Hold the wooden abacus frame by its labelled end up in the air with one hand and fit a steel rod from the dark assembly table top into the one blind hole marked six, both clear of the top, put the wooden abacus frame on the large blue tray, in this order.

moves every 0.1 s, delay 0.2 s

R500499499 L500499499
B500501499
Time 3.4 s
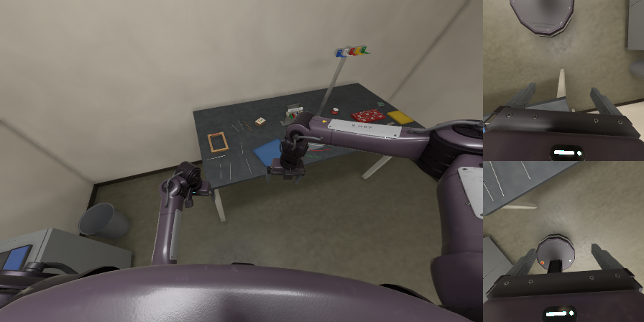C553 R541651335500600500600500494110e595554293 L452673326500600500400500506110e450626238

B501505496
B503509493
B504514489
B505519486
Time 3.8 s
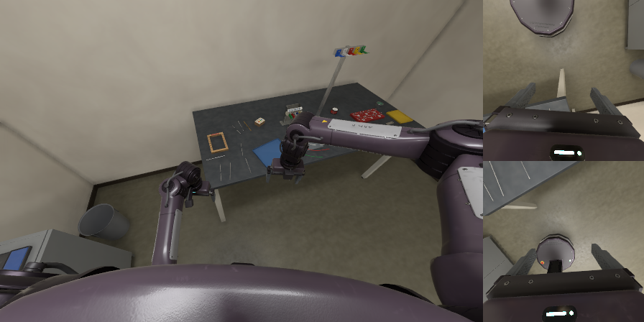C553 R541651335500600500600500494110e594554293 L452673326500600500400500506110e449626238

B506523482
B507527479
B508531475
B510536472
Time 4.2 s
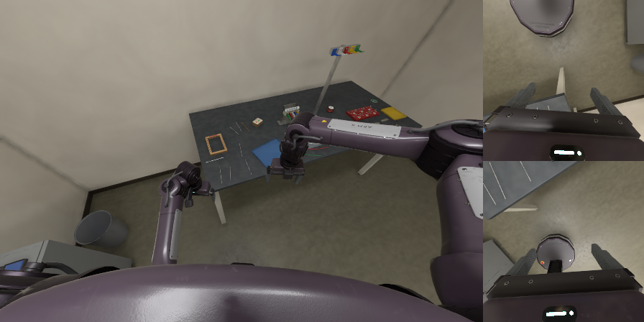C553 R541650335500600500600500494110e595554293 L452673326500600500400500506110e451626237

B511539469
B512543466
B514546463
B515550461
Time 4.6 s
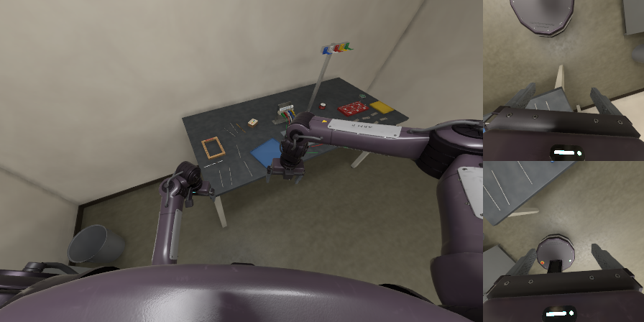C553 R541650336500600500600500494110e596554294 L452673326500600500400500506110e451626237

B515553459
B516555456
B517557454
L499500499 B518560452
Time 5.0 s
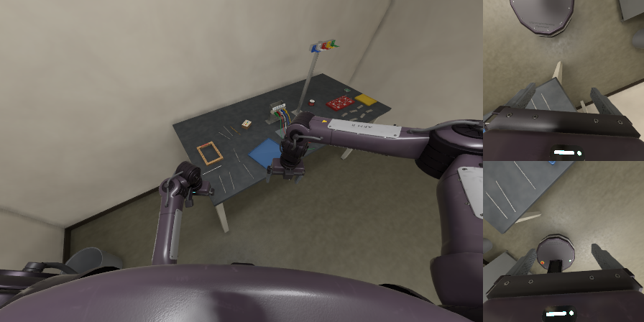C553 R541651335500600500600500494110e596554294 L452673326500600500400500506110e452626237

B519562451
B519563450
B519565449
B520566447
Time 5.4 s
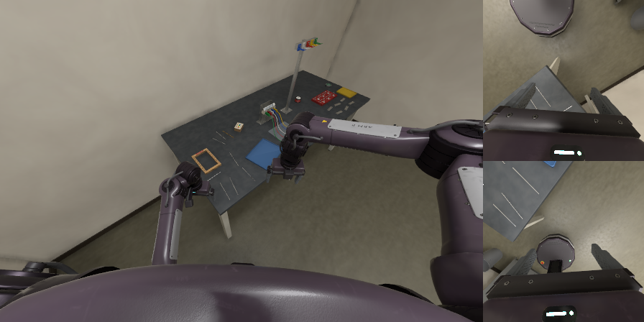C553 R541650336500600500600500494110e597554294 L452673326500600500400500506110e453626237

B521567447
B521567447
B520567446
B520567446
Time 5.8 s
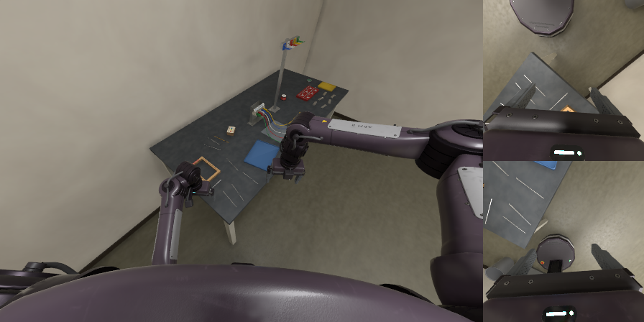C553 R541650336500600500600500494110e597554294 L452673326500600500400500506110e453626237

B520566447
B520566448
B520565449
B519564450
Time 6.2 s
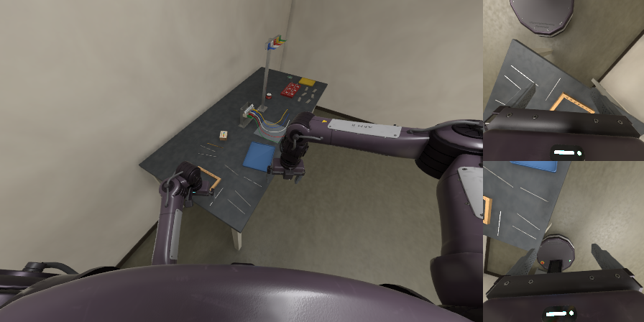C553 R542650336500600500600500494110e597554294 L452673326500600500400500506110e453626237

B518561451
B518559452
B517557454
B516555457
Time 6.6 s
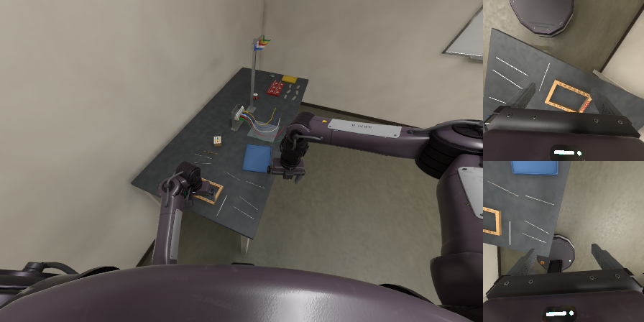C553 R542650335500600500600500494110e597554294 L452673326500600500400500506110e453626236

B515552459
B515549461
B513546463
B512543466
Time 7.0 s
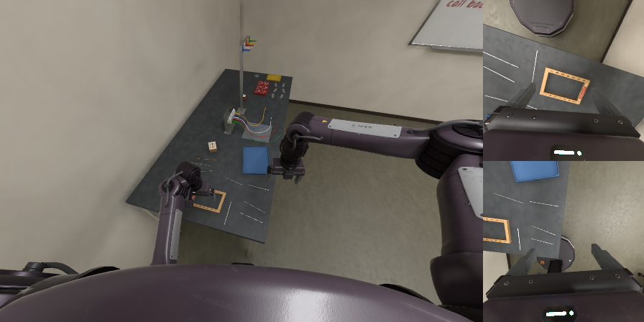C553 R542650335500600500600500494110e597554293 L452673326500600500400500506110e453626237

B511539470
B510534473
B508530476
B507527479
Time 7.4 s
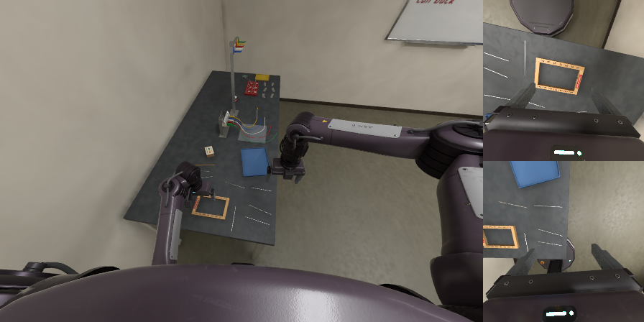C553 R542650335500600500600500494110e597554293 L452673326500600500400500506110e452626237

B506523482
B505518486
B503513490
B502508493
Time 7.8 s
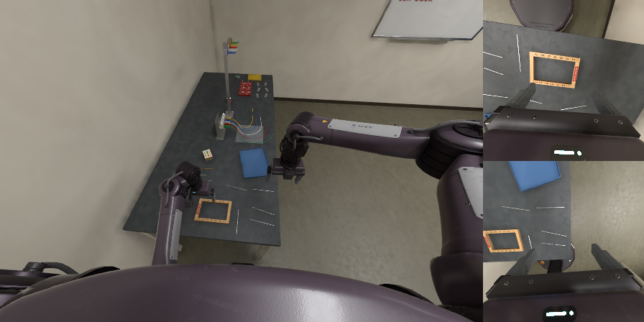C553 R542650335500600500600500494110e596554293 L452673326500600500400500506110e451626237

B501504496
hold
hold
hold
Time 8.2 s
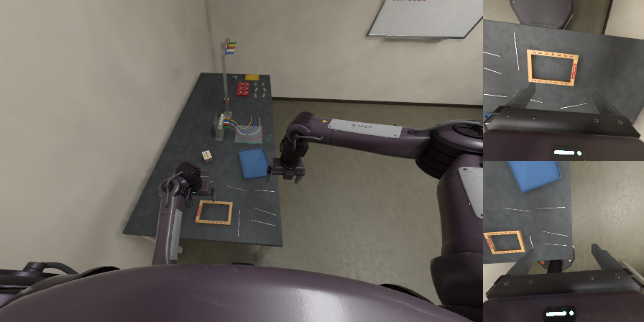C553 R542650335500600500600500494110e595554293 L452673325500600500400500506110e450626238

hold
hold
R498507497500504500460 L498502499500492500460
R498516494500509500460 L498505499500483500460
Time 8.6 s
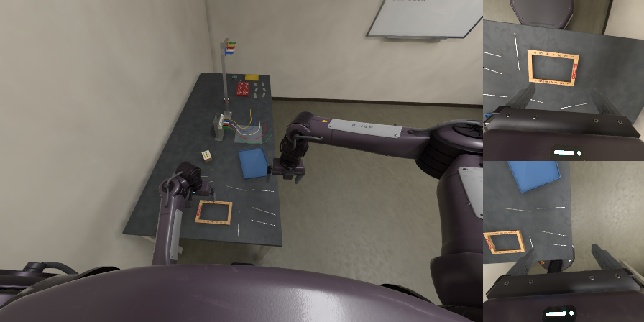C553 R541650335500600500600500494110e595554293 L452673326500600500400500506110e450626238

R497525492500513500460 L497508500500475500460
R496529491500516500500 L496509500500470500500
R495531490500518500460 L496509500500468500500
R495530490501518500460 L496510500501468500460
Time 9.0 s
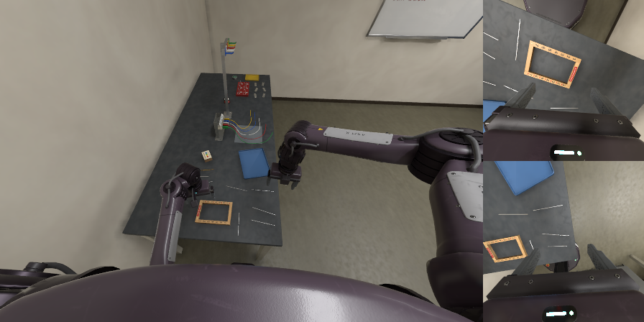C553 R540659333500600499598500479087e594558293 L451676326500600499403500477106e447626238

R496529491501518500460 L496510499501468500460
R495527490500518500471e496527495 L496510499500468500462
R494524490500518500500e499541486 L497509500500468500500
R495522490501517500500e500554476 L496509501501468500500
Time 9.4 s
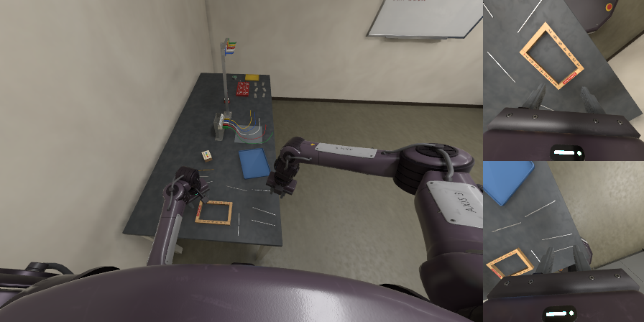C553 R539672329500600500588500453030e593567292 L449681326500600500426500433070e444626236

R497520490501518500500e496559469 L496510500500468500500
R497519490500518500500e490557465 L496510499500468500500
R496518490500518500500e484552465 L496509500501468500500
R496516490500518500500e480546465 L496510500500468500500
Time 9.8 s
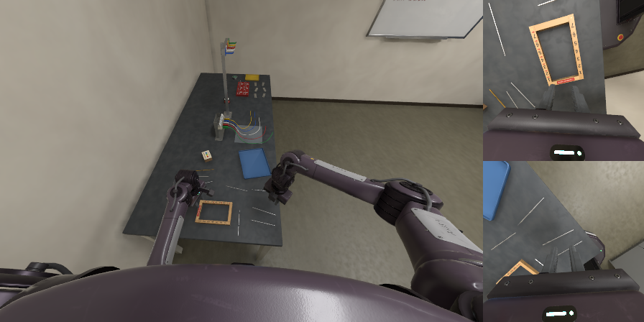C553 R536682326500600500572500431022e592589283 L448685327500600499466500406033e443626236

R496513490501518500500e477540465 L496510500500468500500
R496511491501518500500e475534466 L496509500500468500500
R496510491501518500500e474528469 L497510500500468501500
R496509490500518500500e476522472 L497510500500468501500
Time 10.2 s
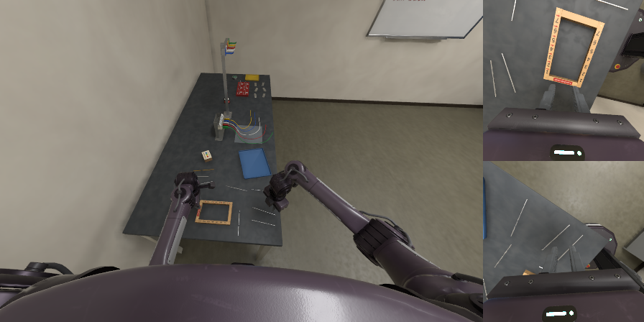C553 R535689322500600500551500414022e584609267 L446690327501600500515500401033e443626237

R495508490500519499500e478517474 L496509500501468500500
R495506491501519499500e481514475 L496509500501469500500
R495504491501518500500e483511476 L496510500500469500500
R496503491501518500500e485509477 L496510500500468500500
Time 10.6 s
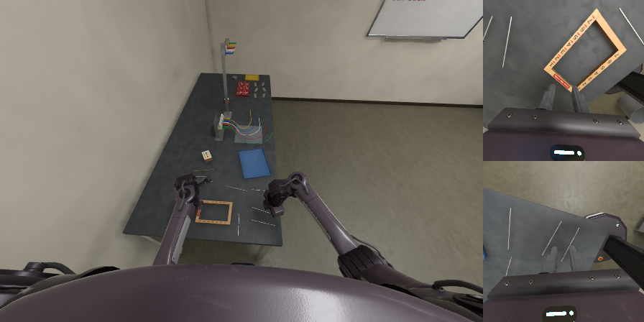C553 R533693318500600499525499403022e574620254 L445694327501600500561500420033e445626238

R496502491501518500500e487507479 L497509500500468500500
R496501490500517500500e489506480 L497509500500469501500
R497501492500515500500e491504484 L497508500500474501500
R498501494500512499500e495502488 L497506500500479500500
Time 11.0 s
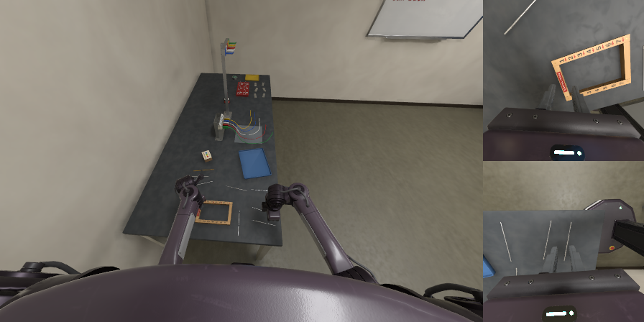C553 R531695314500600500497500400022e567624243 L443699328501600500591499458033e449626241

R498500495501508499500e497501492 L498504499500485500500
R498499496501506500500 L499503499500489500500
hold
hold
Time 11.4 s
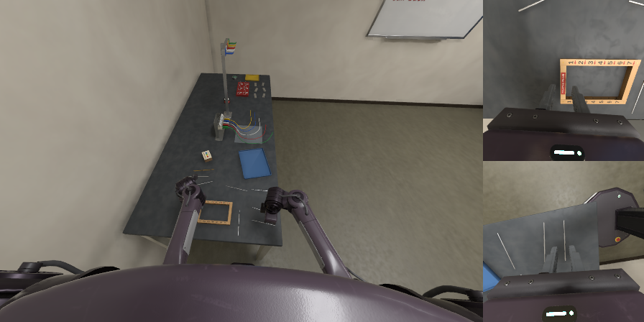C553 R530695312500600500481500402022e564625237 L442702328500600500599500486033e453625244

hold
hold
R500500499
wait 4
R500499499
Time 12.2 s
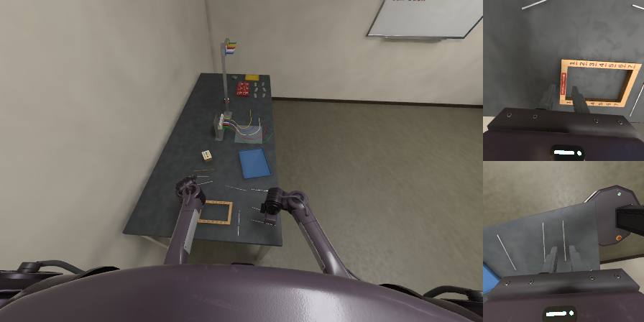C553 R530695311500600500479500402022e564626236 L442702328500600500599500489033e453625245

L500499498
R500499498
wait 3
R501508499500501500500 L500504498500498501500
R502518498e508499501 L500510496500497501500
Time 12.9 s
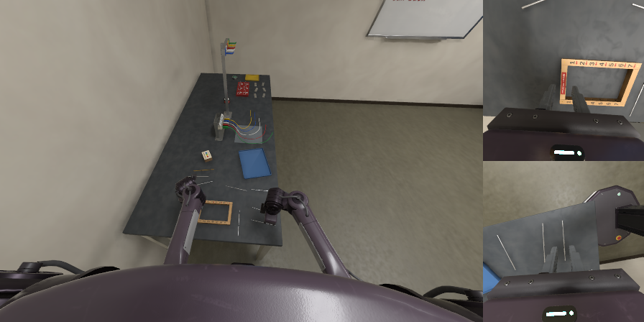C553 R530695311500600500479500402022e564626235 L442702328500600500599500489033e453625244

R504526497500501500500e508499500 L501516495e503499500
R504530496500502500500e507499500 L501518496501499500500e500500500
R504527498e504499502 L499517497e499500502
R501522499e500500502 L499513499e499499504
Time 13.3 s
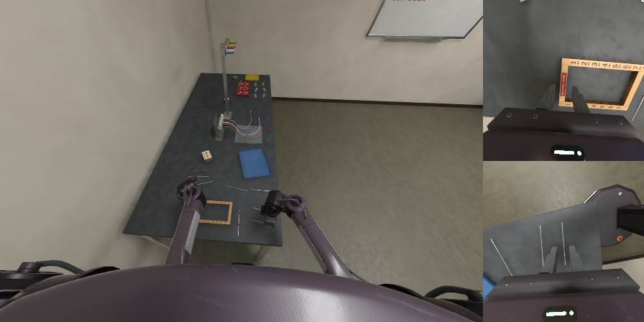C553 R531702310500600500478500402022e567625235 L442706327500600500600500492033e454625244

R500516499e498500502 L500509500
R499511499e498500502 L500507500
R499506499e498500501 L500504499
R500504499e497500500 L500502498
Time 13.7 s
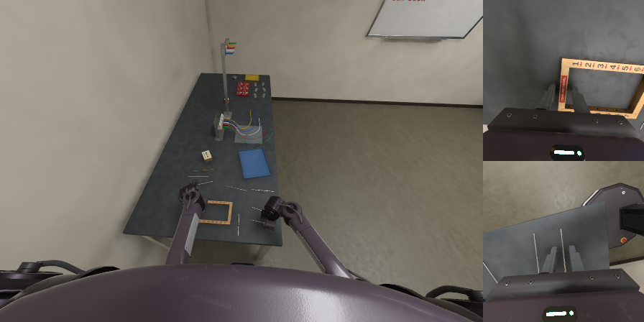C553 R532713310500600499477500403022e567625236 L442713327499600500600501492033e454625245

L500500499500499500500
hold
R500499499 L500499499500500500500
hold
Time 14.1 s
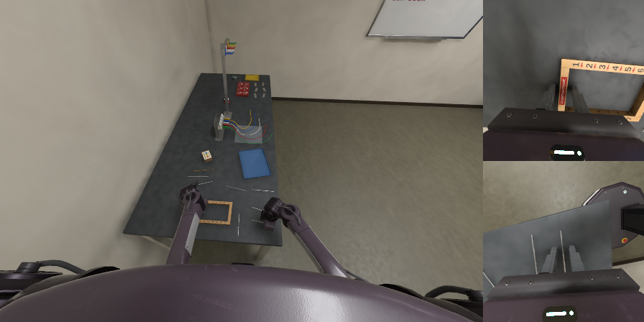C553 R532715310500600500477500403022e566625236 L442714327500600500600500493033e455625246

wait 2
R500500499 L499500499
R500501500500500500478 L499501500500500500468
L499501500
hold
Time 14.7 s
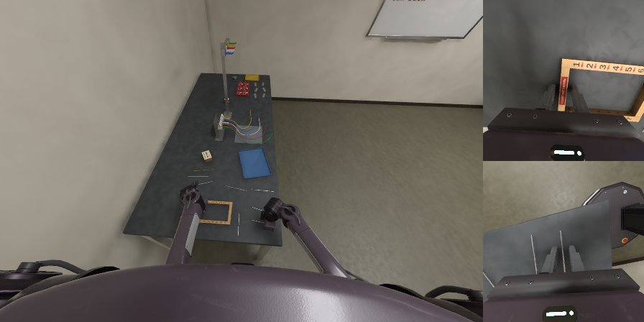C553 R532715310500600500477500403022e566625236 L442714327500600500600500493033e455625246

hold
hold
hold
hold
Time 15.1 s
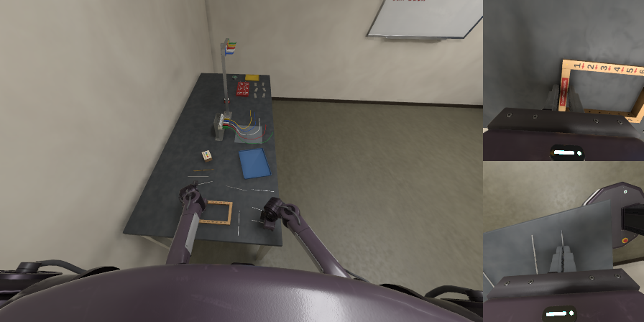C553 R532715310500600500477500403002e566625236 L442715327500600500600500493014e455625246

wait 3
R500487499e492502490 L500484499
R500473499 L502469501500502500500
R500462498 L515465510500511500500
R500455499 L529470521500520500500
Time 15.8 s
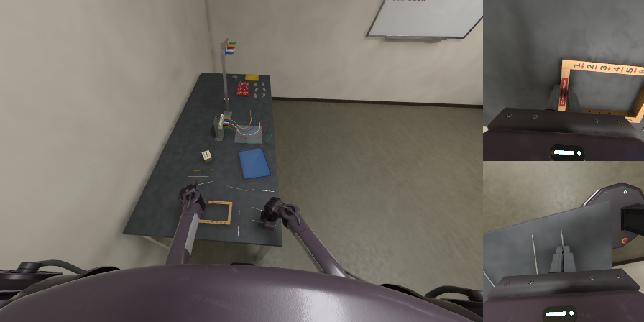C553 R532715310500600500477500403002e565626234 L442714326500600500600500493013e454625245

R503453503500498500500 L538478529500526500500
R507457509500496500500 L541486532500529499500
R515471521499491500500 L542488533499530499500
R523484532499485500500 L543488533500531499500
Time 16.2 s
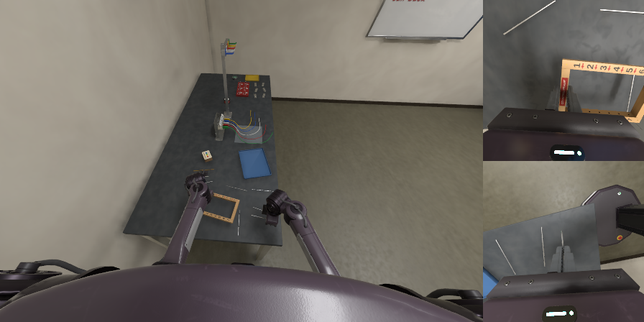C553 R532695311500600500478500402003e559626228 L453700335499600500594501467013e451625249

R527491537500482500500 L543488532500530500500
R529493538501482499500 L542488530500529500500
R529493537501483499500 L538488527500526499500
R526493536500483500500 L531490522500522499500
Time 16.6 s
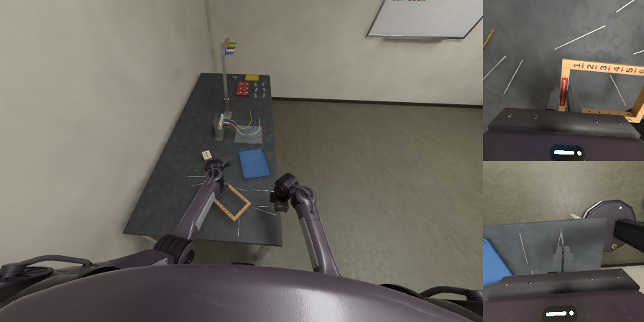C553 R541686323500600499498499400002e554626236 L471695349499600500569501428013e454620264

R511498533500485500500 L525491517501518499500
R495503528501488500500e512487537 L518493513501513499500
R482507518501493500500e508490527 L512495509500509499500
R474509508 L507496505500506499500
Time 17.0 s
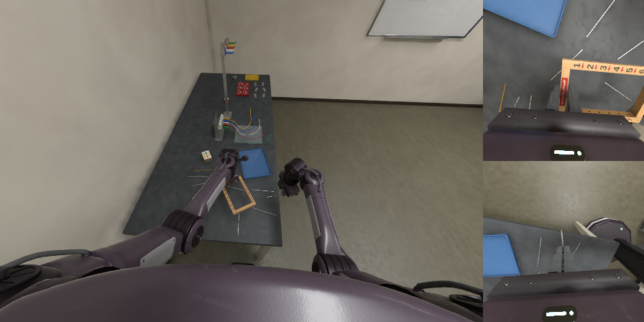C553 R551685339500600499523499403002e557623252 L485691360499600500540501408013e459612276

R473508502 L504497502500504500500
R478505500 L502497500500502500500
R485502498
R490500498
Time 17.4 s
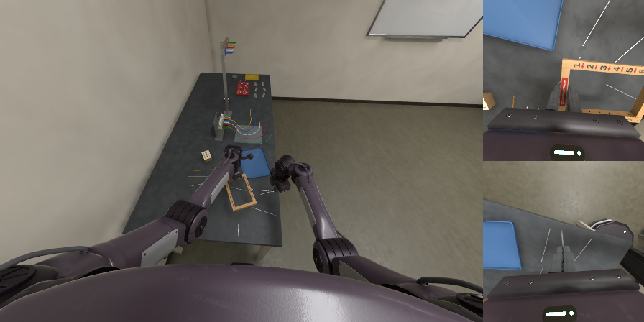C553 R542688344500600500529500404002e558620259 L490690363499600500530501405013e462608280

R494499497
R496499498
hold
hold
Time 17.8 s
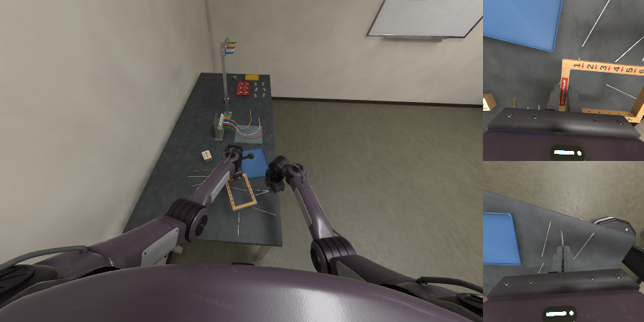C553 R537689344500600500529500404002e557620260 L490690363499600500530501405013e462608281

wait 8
L498498498
hold
hold
hold
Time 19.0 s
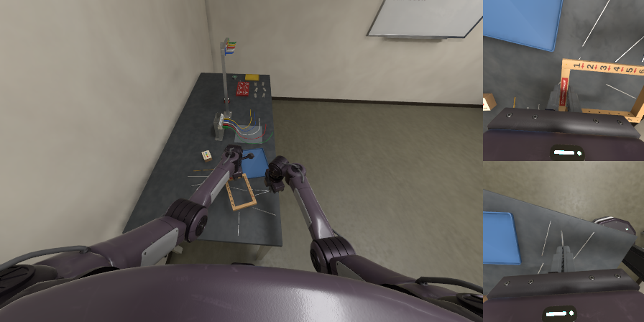C553 R537689344500600500529500404002e557620260 L490690363499600500530501405013e462608281

R497498498
R496498498
hold
R498499499
hold
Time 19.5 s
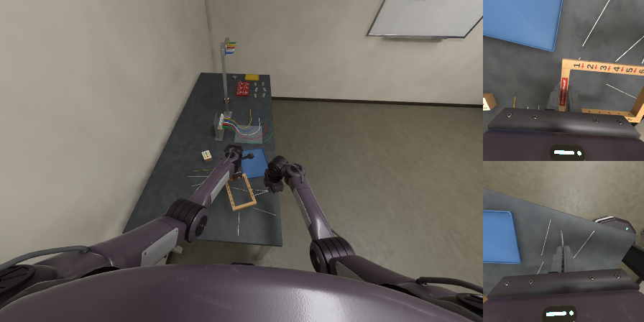C553 R536689344500600500529500404002e556620260 L490690363499600500530501405013e462608281

hold
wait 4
R500499500500499501500
hold
R499499499
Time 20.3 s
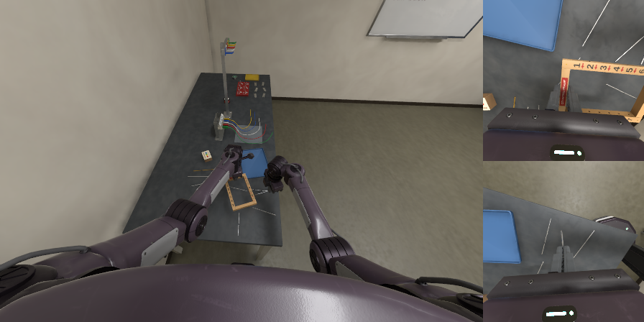C553 R535689344500600500529500404002e556620260 L490690363499600500530501405013e462608281

hold
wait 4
R499499499
R497499498
R496499498
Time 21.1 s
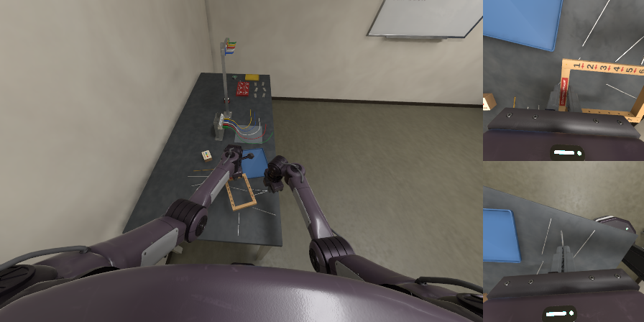C553 R535689344499600500530500404002e556620260 L490690363499600500530501405013e462608281

R497499498
R497499498
R497499498
hold
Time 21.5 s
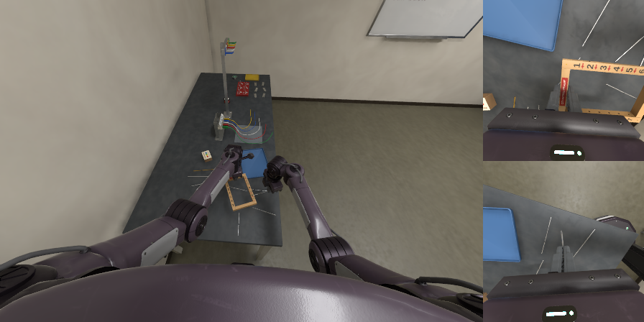C553 R534689344499600500530500404002e556620260 L490690363499600500530501405013e462608281

hold
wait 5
R496499498
R493499496
R489498495
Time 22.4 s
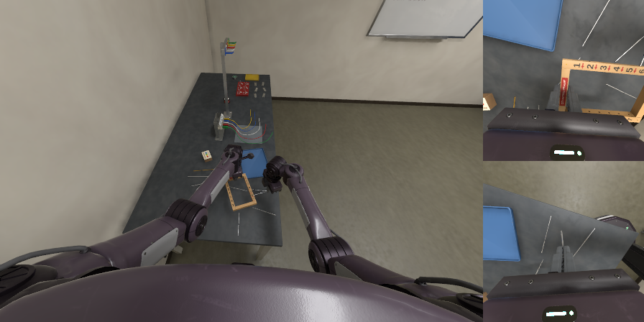C553 R534689344499600500530500405002e555620260 L490690363499600500530501405013e462608281

R486498495
R483499494
R481500493
R480499493
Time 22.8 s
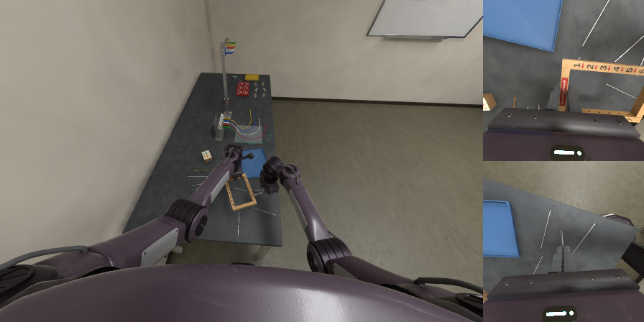C553 R529689342499600500530500404002e554620259 L490690363500600500530500405013e462608281

R480499493
R483499494
R487499495
R492499496500500501500
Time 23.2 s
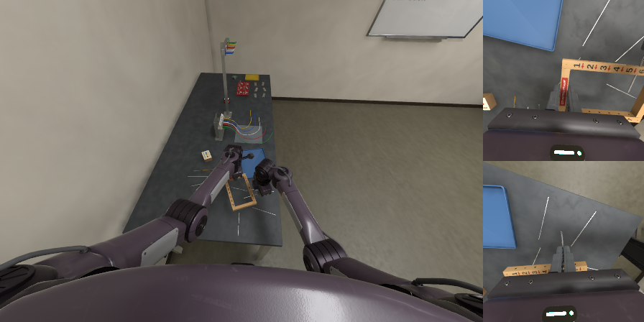C553 R521689340499600500530500404002e551621258 L490690363499600500530501405013e462608281

R495499497499500501513
R497499498500500500500
R499499499
hold
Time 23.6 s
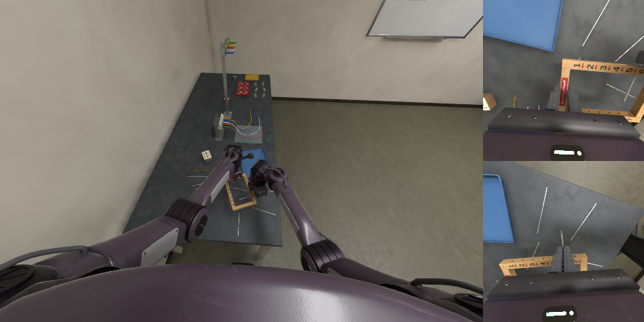C553 R517689339498600499530500404002e550621257 L490690363500600500530501405013e462608281

hold
hold
R501499499
R508500501
R515500503
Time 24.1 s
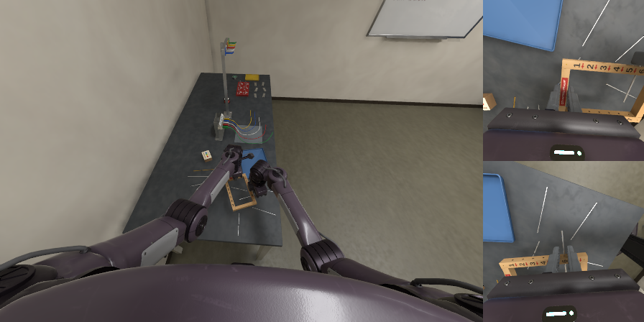C553 R517689339499600500530500404015e550621257 L490690363499600500530501405013e462608281

R518500505
R518501505
R514500503
R510499502
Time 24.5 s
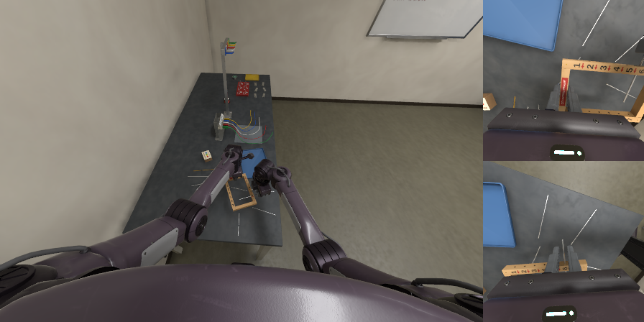C553 R522689340499600500530500405015e552621258 L490690363499600500530501405013e462608281

R505499501
hold
hold
R500499499500500500485
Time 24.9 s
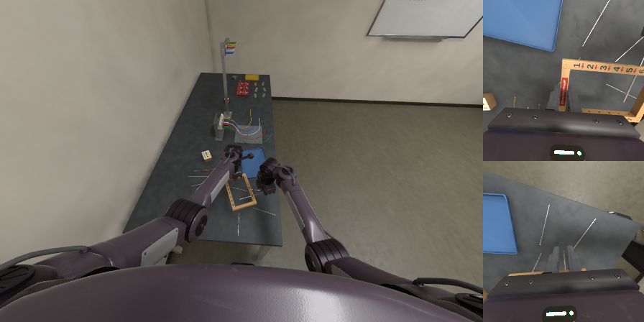C553 R527689342498600500530500405015e553620258 L490690363499600501530501405013e462608281

hold
hold
hold
hold
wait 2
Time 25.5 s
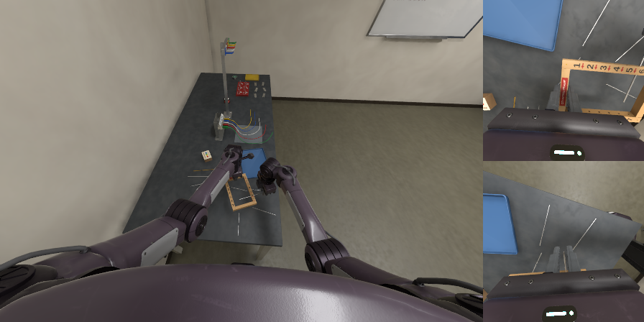C553 R527689342498600500530500405005e553620258 L490690363499600500530501405013e462608281

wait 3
R497499498
R494499497
R491499496
R489499495e498497505
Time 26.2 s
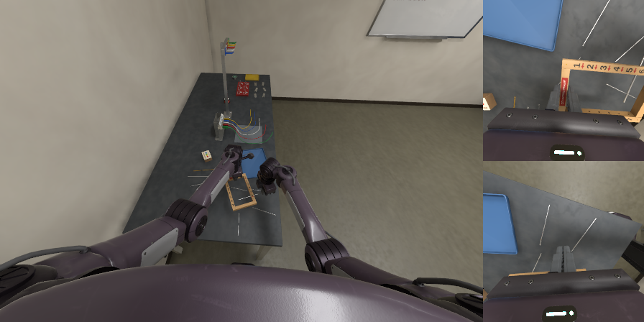C553 R526689342498600500530500405002e553620258 L490690363499600501530501405013e462608281

R489499495500501500500
R491500496
R493500496
R495499497
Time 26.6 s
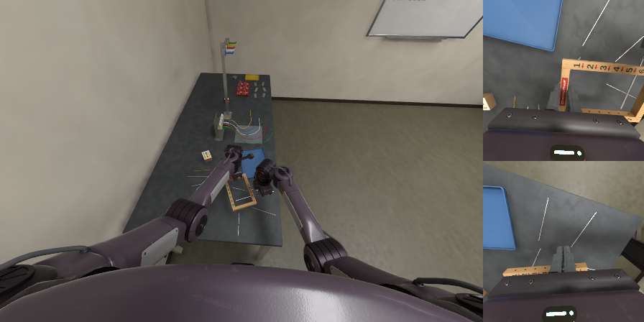C553 R522690340499600500529500404002e552620258 L490690363499600500530501405013e462608281

R497499498
hold
R500499499
hold
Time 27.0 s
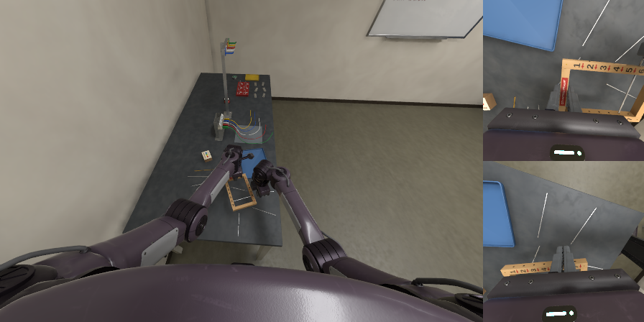C553 R520690339498600500529500404002e551620258 L490690363499600500530501405013e462608281

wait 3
R499499498
R497499498
R496499498
R496499498
R496499498
R496499497
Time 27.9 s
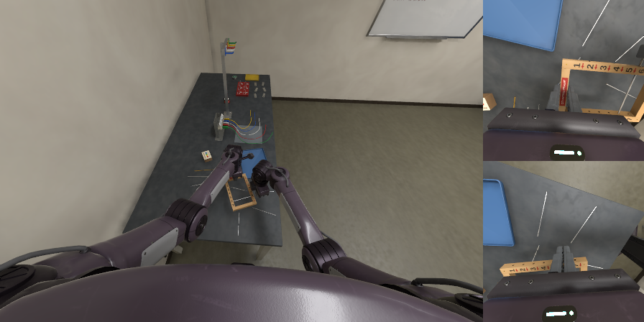C553 R519690339498600499529500404002e551620258 L490690363499600500530501405013e462608281

R496499497
R496500498
R497500498
R498499498
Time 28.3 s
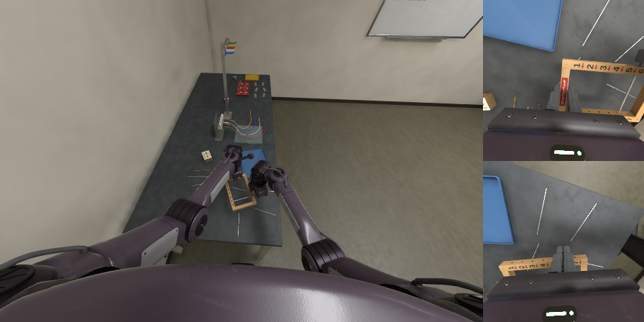C553 R517690339498600500529500404002e551621258 L490690363499600500530501405013e462608281

hold
R498499499
hold
hold
hold
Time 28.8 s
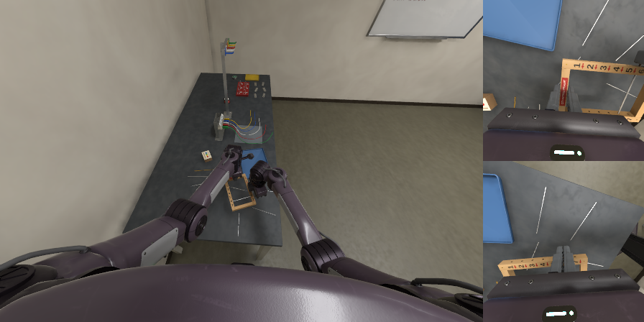C553 R517690338499600499529500404002e550621258 L490690363499600501529501404013e462608281

hold
hold
R500499499
R501499499500500500520
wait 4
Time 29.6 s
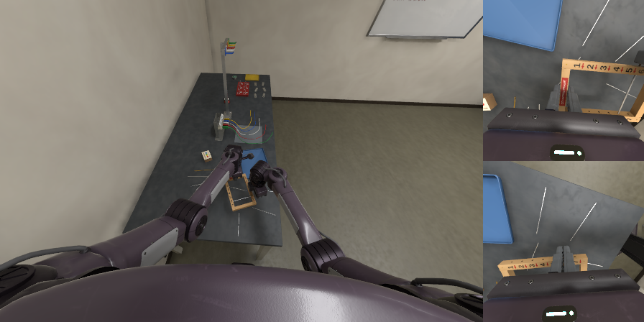C553 R517690338499600499529500404002e550621258 L490690363499600501529501404013e462608281

R500499499
hold
hold
R505497501
R511494502
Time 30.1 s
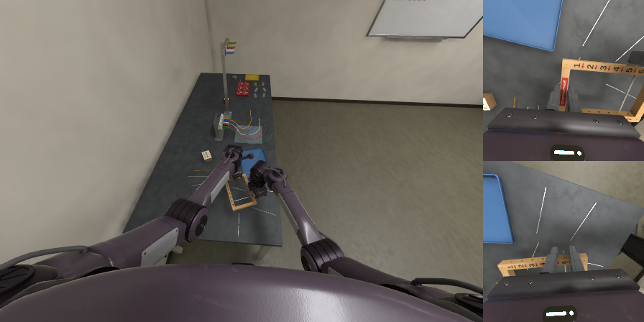C553 R517690338499600499529500404022e550620258 L490690363499600500530501405013e462608281

R520491502
R527489500500502500500
R531486487500508500500
R533485473500514500500 L499498498
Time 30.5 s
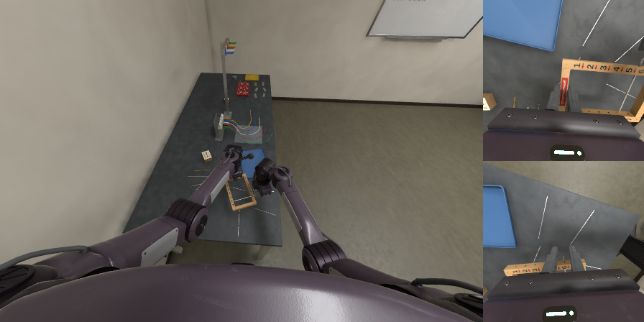C553 R523687340499600499528500404022e551621257 L490690363499600500530501405013e462608281

R533486464500516499500 L494497497500499498500
R533486462500517499500 L486495496501497495500
R532486462500517499500 L477494496502495494500
R531486463500517499500 L468493496502492494500e485515484
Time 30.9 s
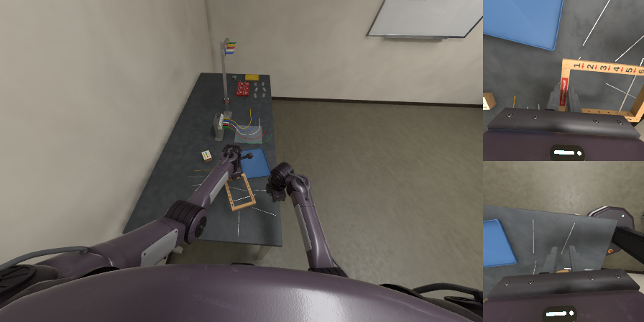C553 R537681328499600500509500400022e551625243 L488689363502600501531500405013e461609280

R531486463500517499500e488500470 L458491496501490496500
R531486464499517499500e486498474 L450489496500488499500
R526488469499514499500e488497478 L448488496500487500500
R521491476499511499500 L448488495500487500500
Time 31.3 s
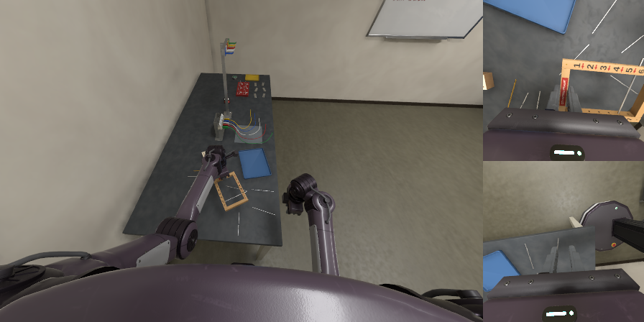C553 R552675313500600501483501401022e547626227 L473686362508600504543500410013e455616272

R515494482500508500500 L448489495500487500500
R510495487500506500500e500498490 L448488495499487500500
R505497493 L447488496499487500500
L448488496500487500500
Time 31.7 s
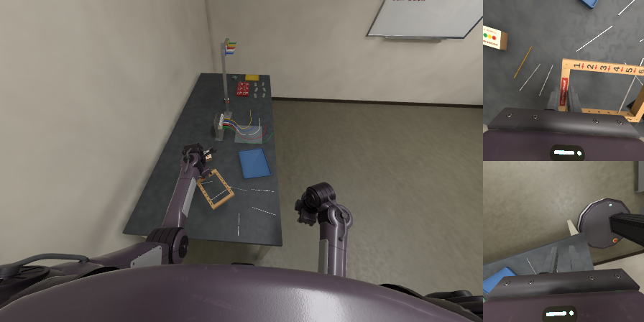C553 R561671303500600500468500405022e542624219 L450681361508600506560500420013e449619267

R500500499 L448489495500487501500
L448488495500487501500
L448488495500487500500
L449487495500487500500
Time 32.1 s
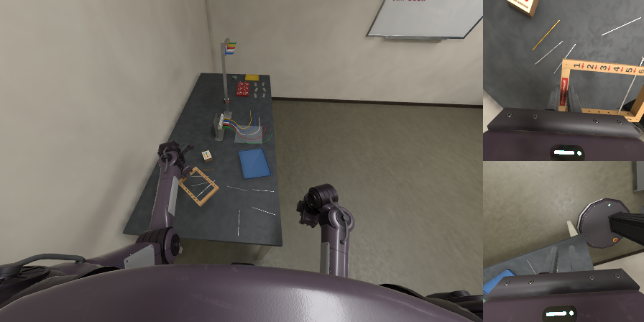C553 R561671302500600500466500406022e542624216 L427677359506600507575500434013e443620267

L449487495500487500500
L449487495500487500500
L457490496499489500500
L467492497499491500500
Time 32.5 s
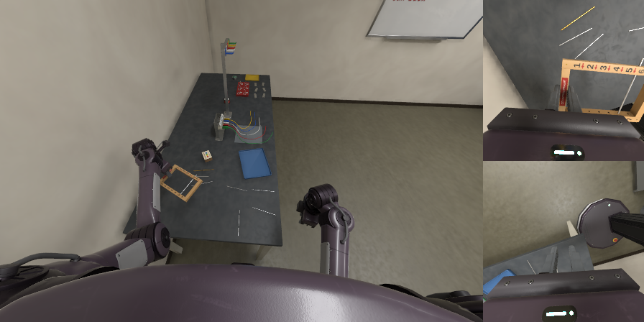C553 R562671302500600500466500406022e543624216 L404671358505600508587500450013e437618269

L476493497500494500500
L484494497501496501500
L493496498
L499498498500499500500
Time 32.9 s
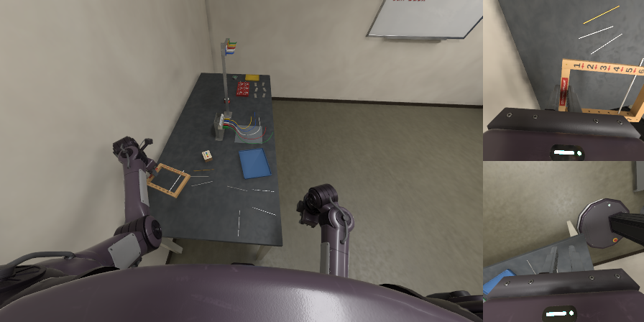C553 R562671302500600500466500406022e543624216 L390669357504600508592500461013e431616272

hold
L501499499
hold
Re505501500
hold
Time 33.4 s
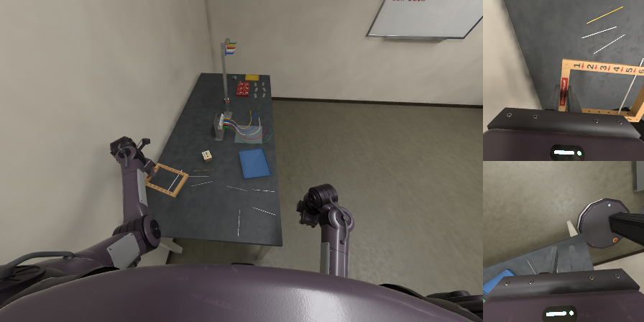C553 R562671302500600500466500406022e543624216 L389668357503600509593500462013e430616272

Re508501498
hold
hold
hold
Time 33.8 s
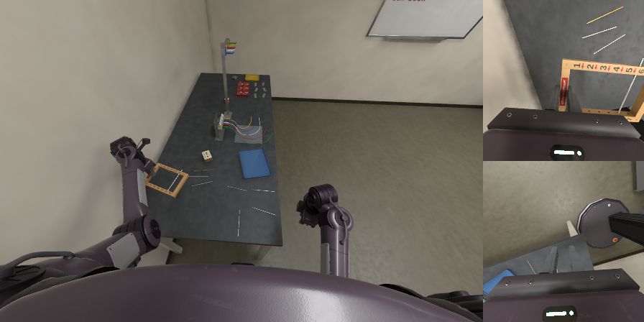C553 R562671302500600500466500406022e545624215 L389668357503600509593500462013e430616272

B500500499
B501503494
B502507485
B503511474
B504515465
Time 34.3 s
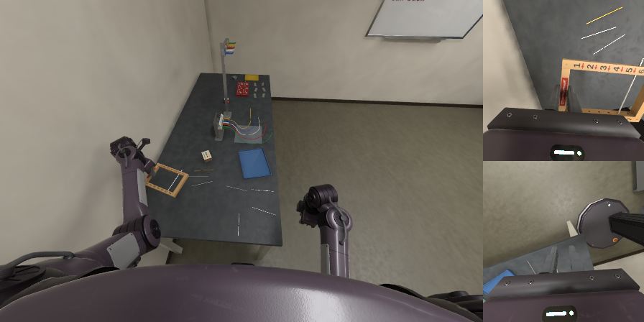C553 R561671302500600500466500406022e545624215 L389668357503600509593500462013e430616273

B505520457
B507523449
B508526441
B509528435
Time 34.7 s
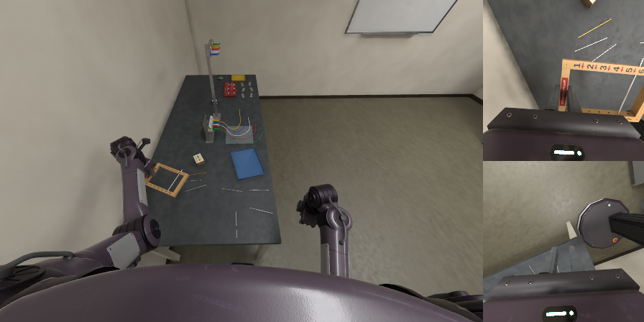C553 R561671302500600500466500406022e543624215 L389668357503600509593500462013e429616274

B509531430
B510532426
B511534422
B511535420
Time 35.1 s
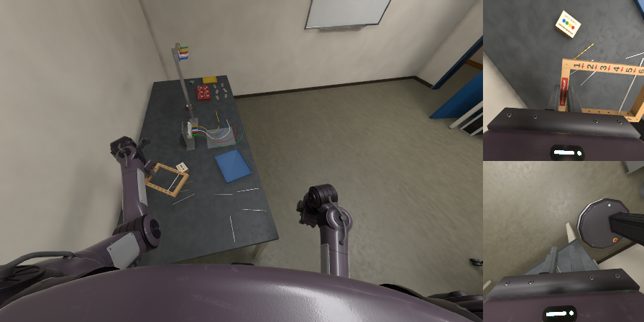C553 R562671302500600500466500406022e545624215 L389668357503600508593500462013e430616273

B511535420
B511534421
B511534423
B510533426
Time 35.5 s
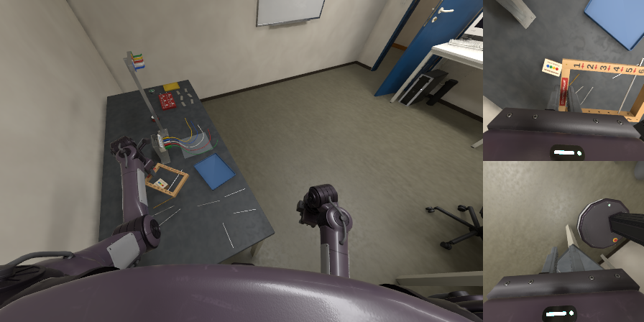C553 R562671302500600500466500406022e545624215 L389668357503600508593500462013e430616273

B510531429
B509528434
B508525441
B506523448
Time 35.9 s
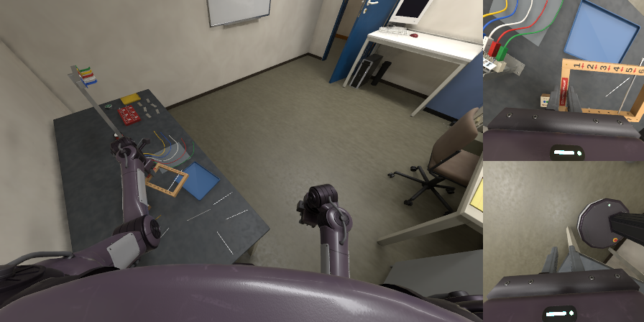C553 R562671302500600500466500406022e545624215 L389668357503600508593500462013e430616273

B505520456
B504516465
B504511474
B502507483
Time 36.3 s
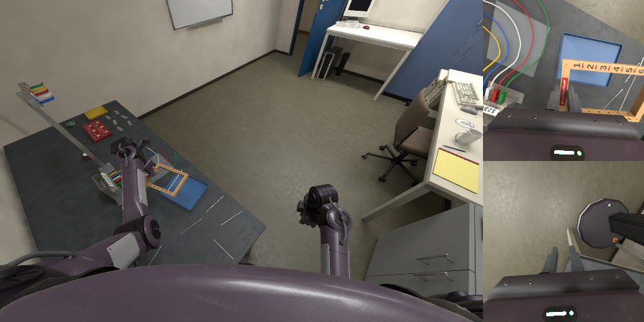C553 R562671302500600500466500406022e545624215 L389668357503600508593500462013e430616272

hold
hold
hold
hold
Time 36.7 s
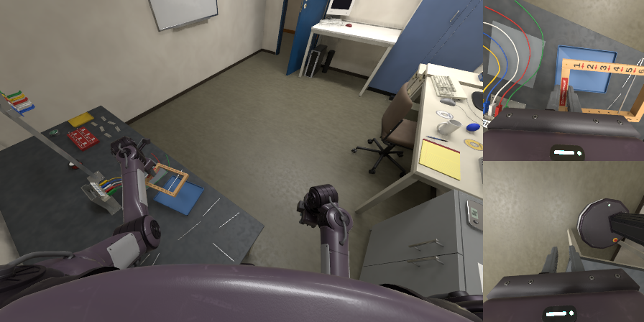C553 R562671302500600500466500406022e545624214 L389668357503600508593500462013e430616272

hold
hold
hold
hold
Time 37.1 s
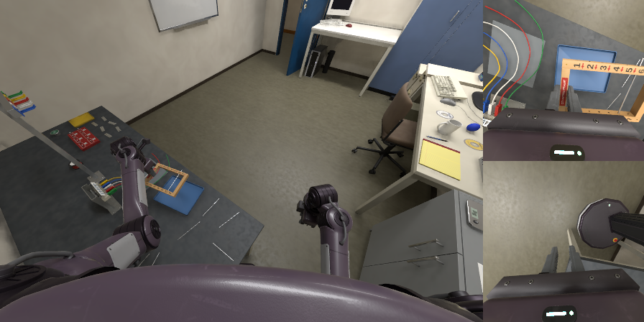C553 R561671302500600500466500406022e545624215 L389668357503600509593500462013e430616273

hold
R501501499 L501500498
R501506499e501507502 L501505499e499505502
R501513499e500515502 L501513499e499513502
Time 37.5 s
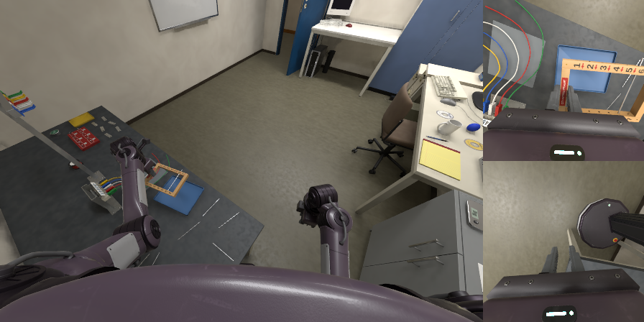C553 R562671302500600500466500406022e545624215 L389668357503600509593500462013e430616272

R500520499e501520502 L501519499e500519502
R500525499e503521501 L501523499e500519502
R501525499e503521501 L501523499e500519502
R501521499e501521502 L501519499e500519502
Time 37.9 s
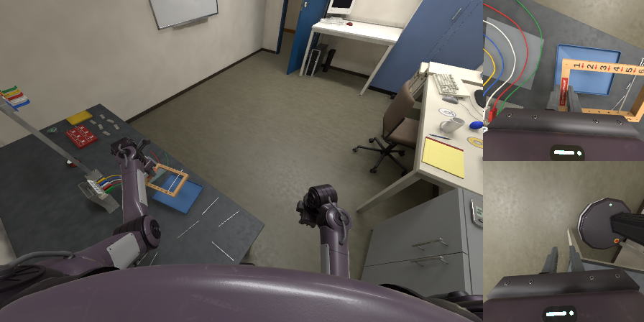C553 R561672302500600500466500406022e546623215 L389669357503600508593500462013e430615272

R501520499e500521502 L501518499e500519502
R501519499e500521502 L501518499e500519502
R501519499e500521502 L501518499e500519502
R500519499e500521502 L501518499e499519502
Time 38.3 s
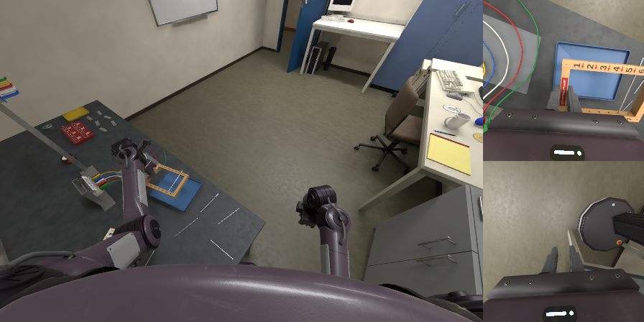C553 R562673302500600500466500406022e546623215 L389670357503600508593500462013e430615273

R500519499e500521502 L501518499e499519502
R501516499e499521502 L501516499e499519502
R501510499e498517503 L501509499e499516502
hold
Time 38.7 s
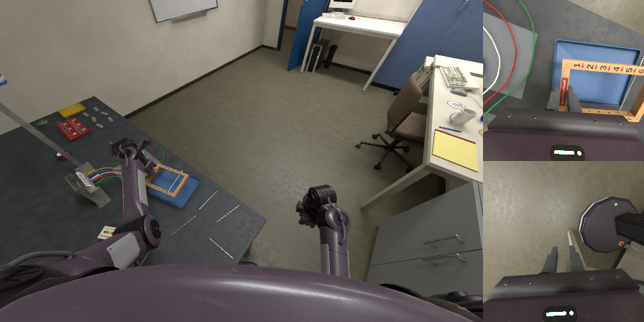C553 R561672302500600500466500406022e546623215 L389670357503600508593500462013e430615273

hold
hold
hold
hold
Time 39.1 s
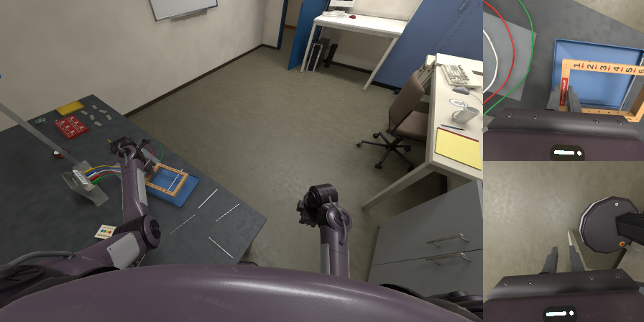C553 R562671302500600500466500406022e545624215 L389668357503600509593500462013e430616273

L503507500498501501500
L505515501496501502500
L506522502495501502500
L506525503495502502500
L504523502
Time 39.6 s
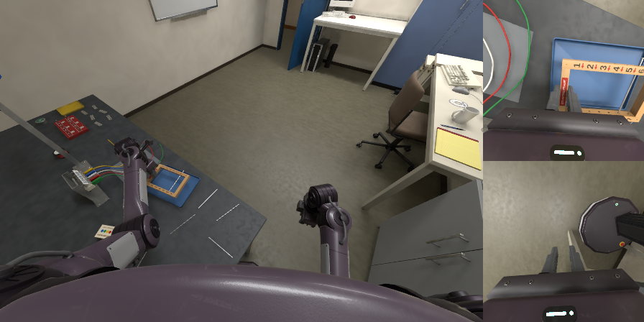C553 R562671302500600500466500406022e545624215 L390672357502600505592500461013e429615274

L502518500499500501500
R501500498 L502513499
L501509498
L501505499
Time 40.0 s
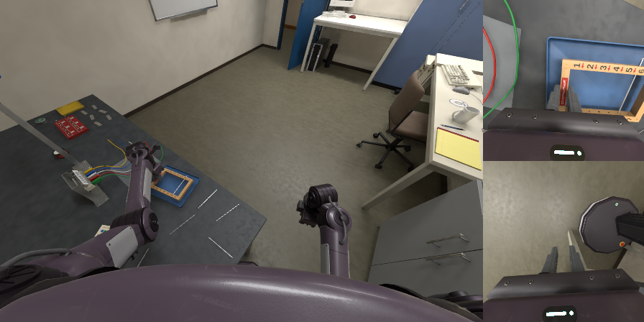C553 R562671302500600500466500406022e545624215 L391682358499600500592501460013e428613277

L501503499
L501502499
hold
hold
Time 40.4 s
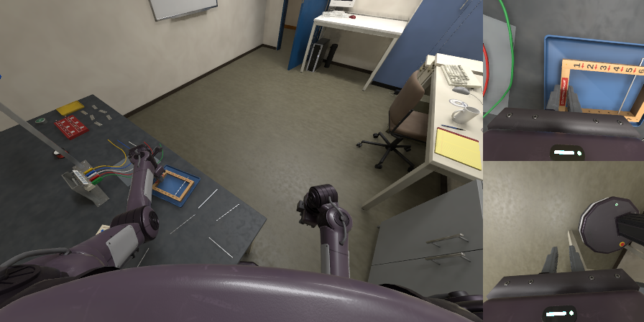C553 R562671302500600500466500406022e545624215 L391686359499600500592501460013e428612278

hold
hold
L501500499500500501512
hold
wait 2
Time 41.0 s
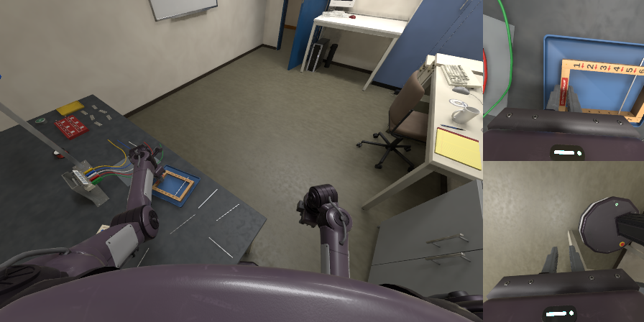C553 R562671302500600500466500406022e545624215 L391686359500600500592500460013e428612278

hold
hold
hold
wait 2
L502499499
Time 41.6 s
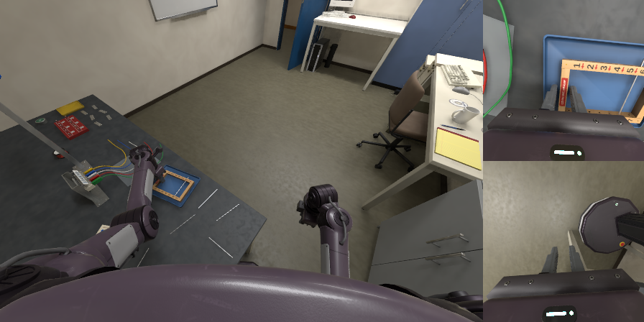C553 R562671302500600500466500406022e545624215 L392686359499600500592501460025e428612278

hold
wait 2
L501487499
L501476498
L500467495
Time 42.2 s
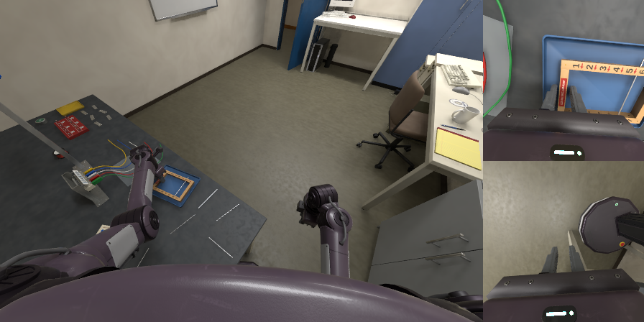C553 R562671302500600500466500406022e545624215 L392686359499600500592501460025e429612278

L500463490
L500465490
L501473490
L500480492
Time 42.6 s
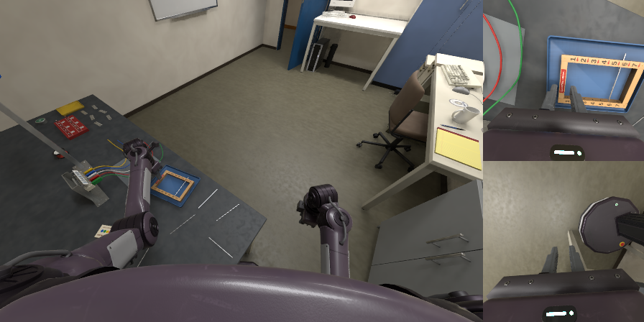C553 R562671302500600500466500406022e545624215 L392673357499600500592501460025e428615274

L500486495
L500492497
hold
hold
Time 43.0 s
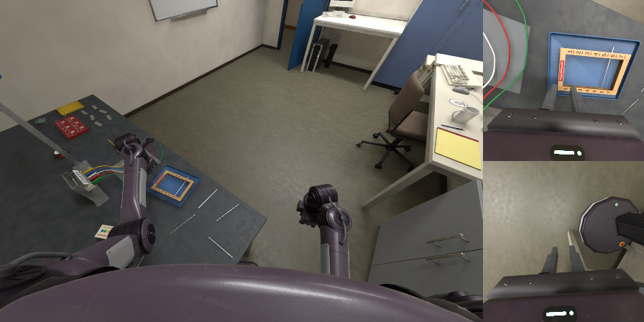C553 R562671302500600500466500406022e545624215 L392664354499600500592501460025e427616271

hold
hold
hold
hold
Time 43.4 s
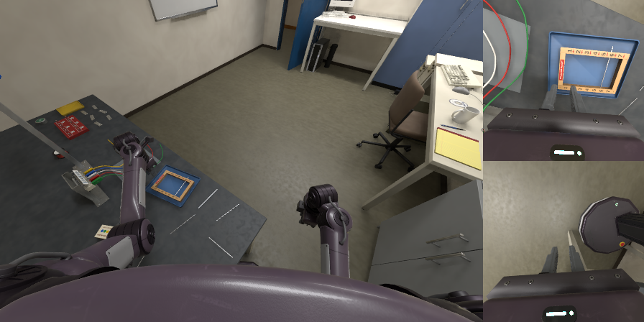C553 R562671302500600500466500406022e545624215 L392664354499600500592501460025e426616271

hold
hold
hold
hold
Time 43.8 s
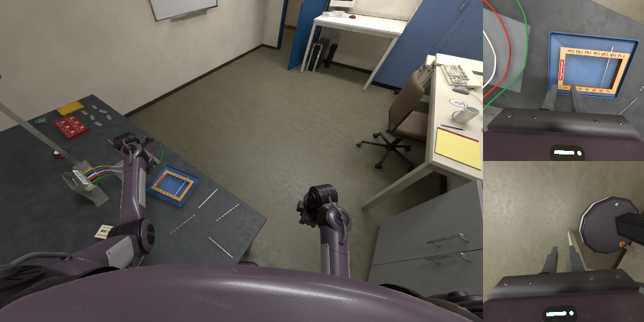C553 R562671302500600500466500406022e545624215 L392664354499600500592501460025e426616271

done
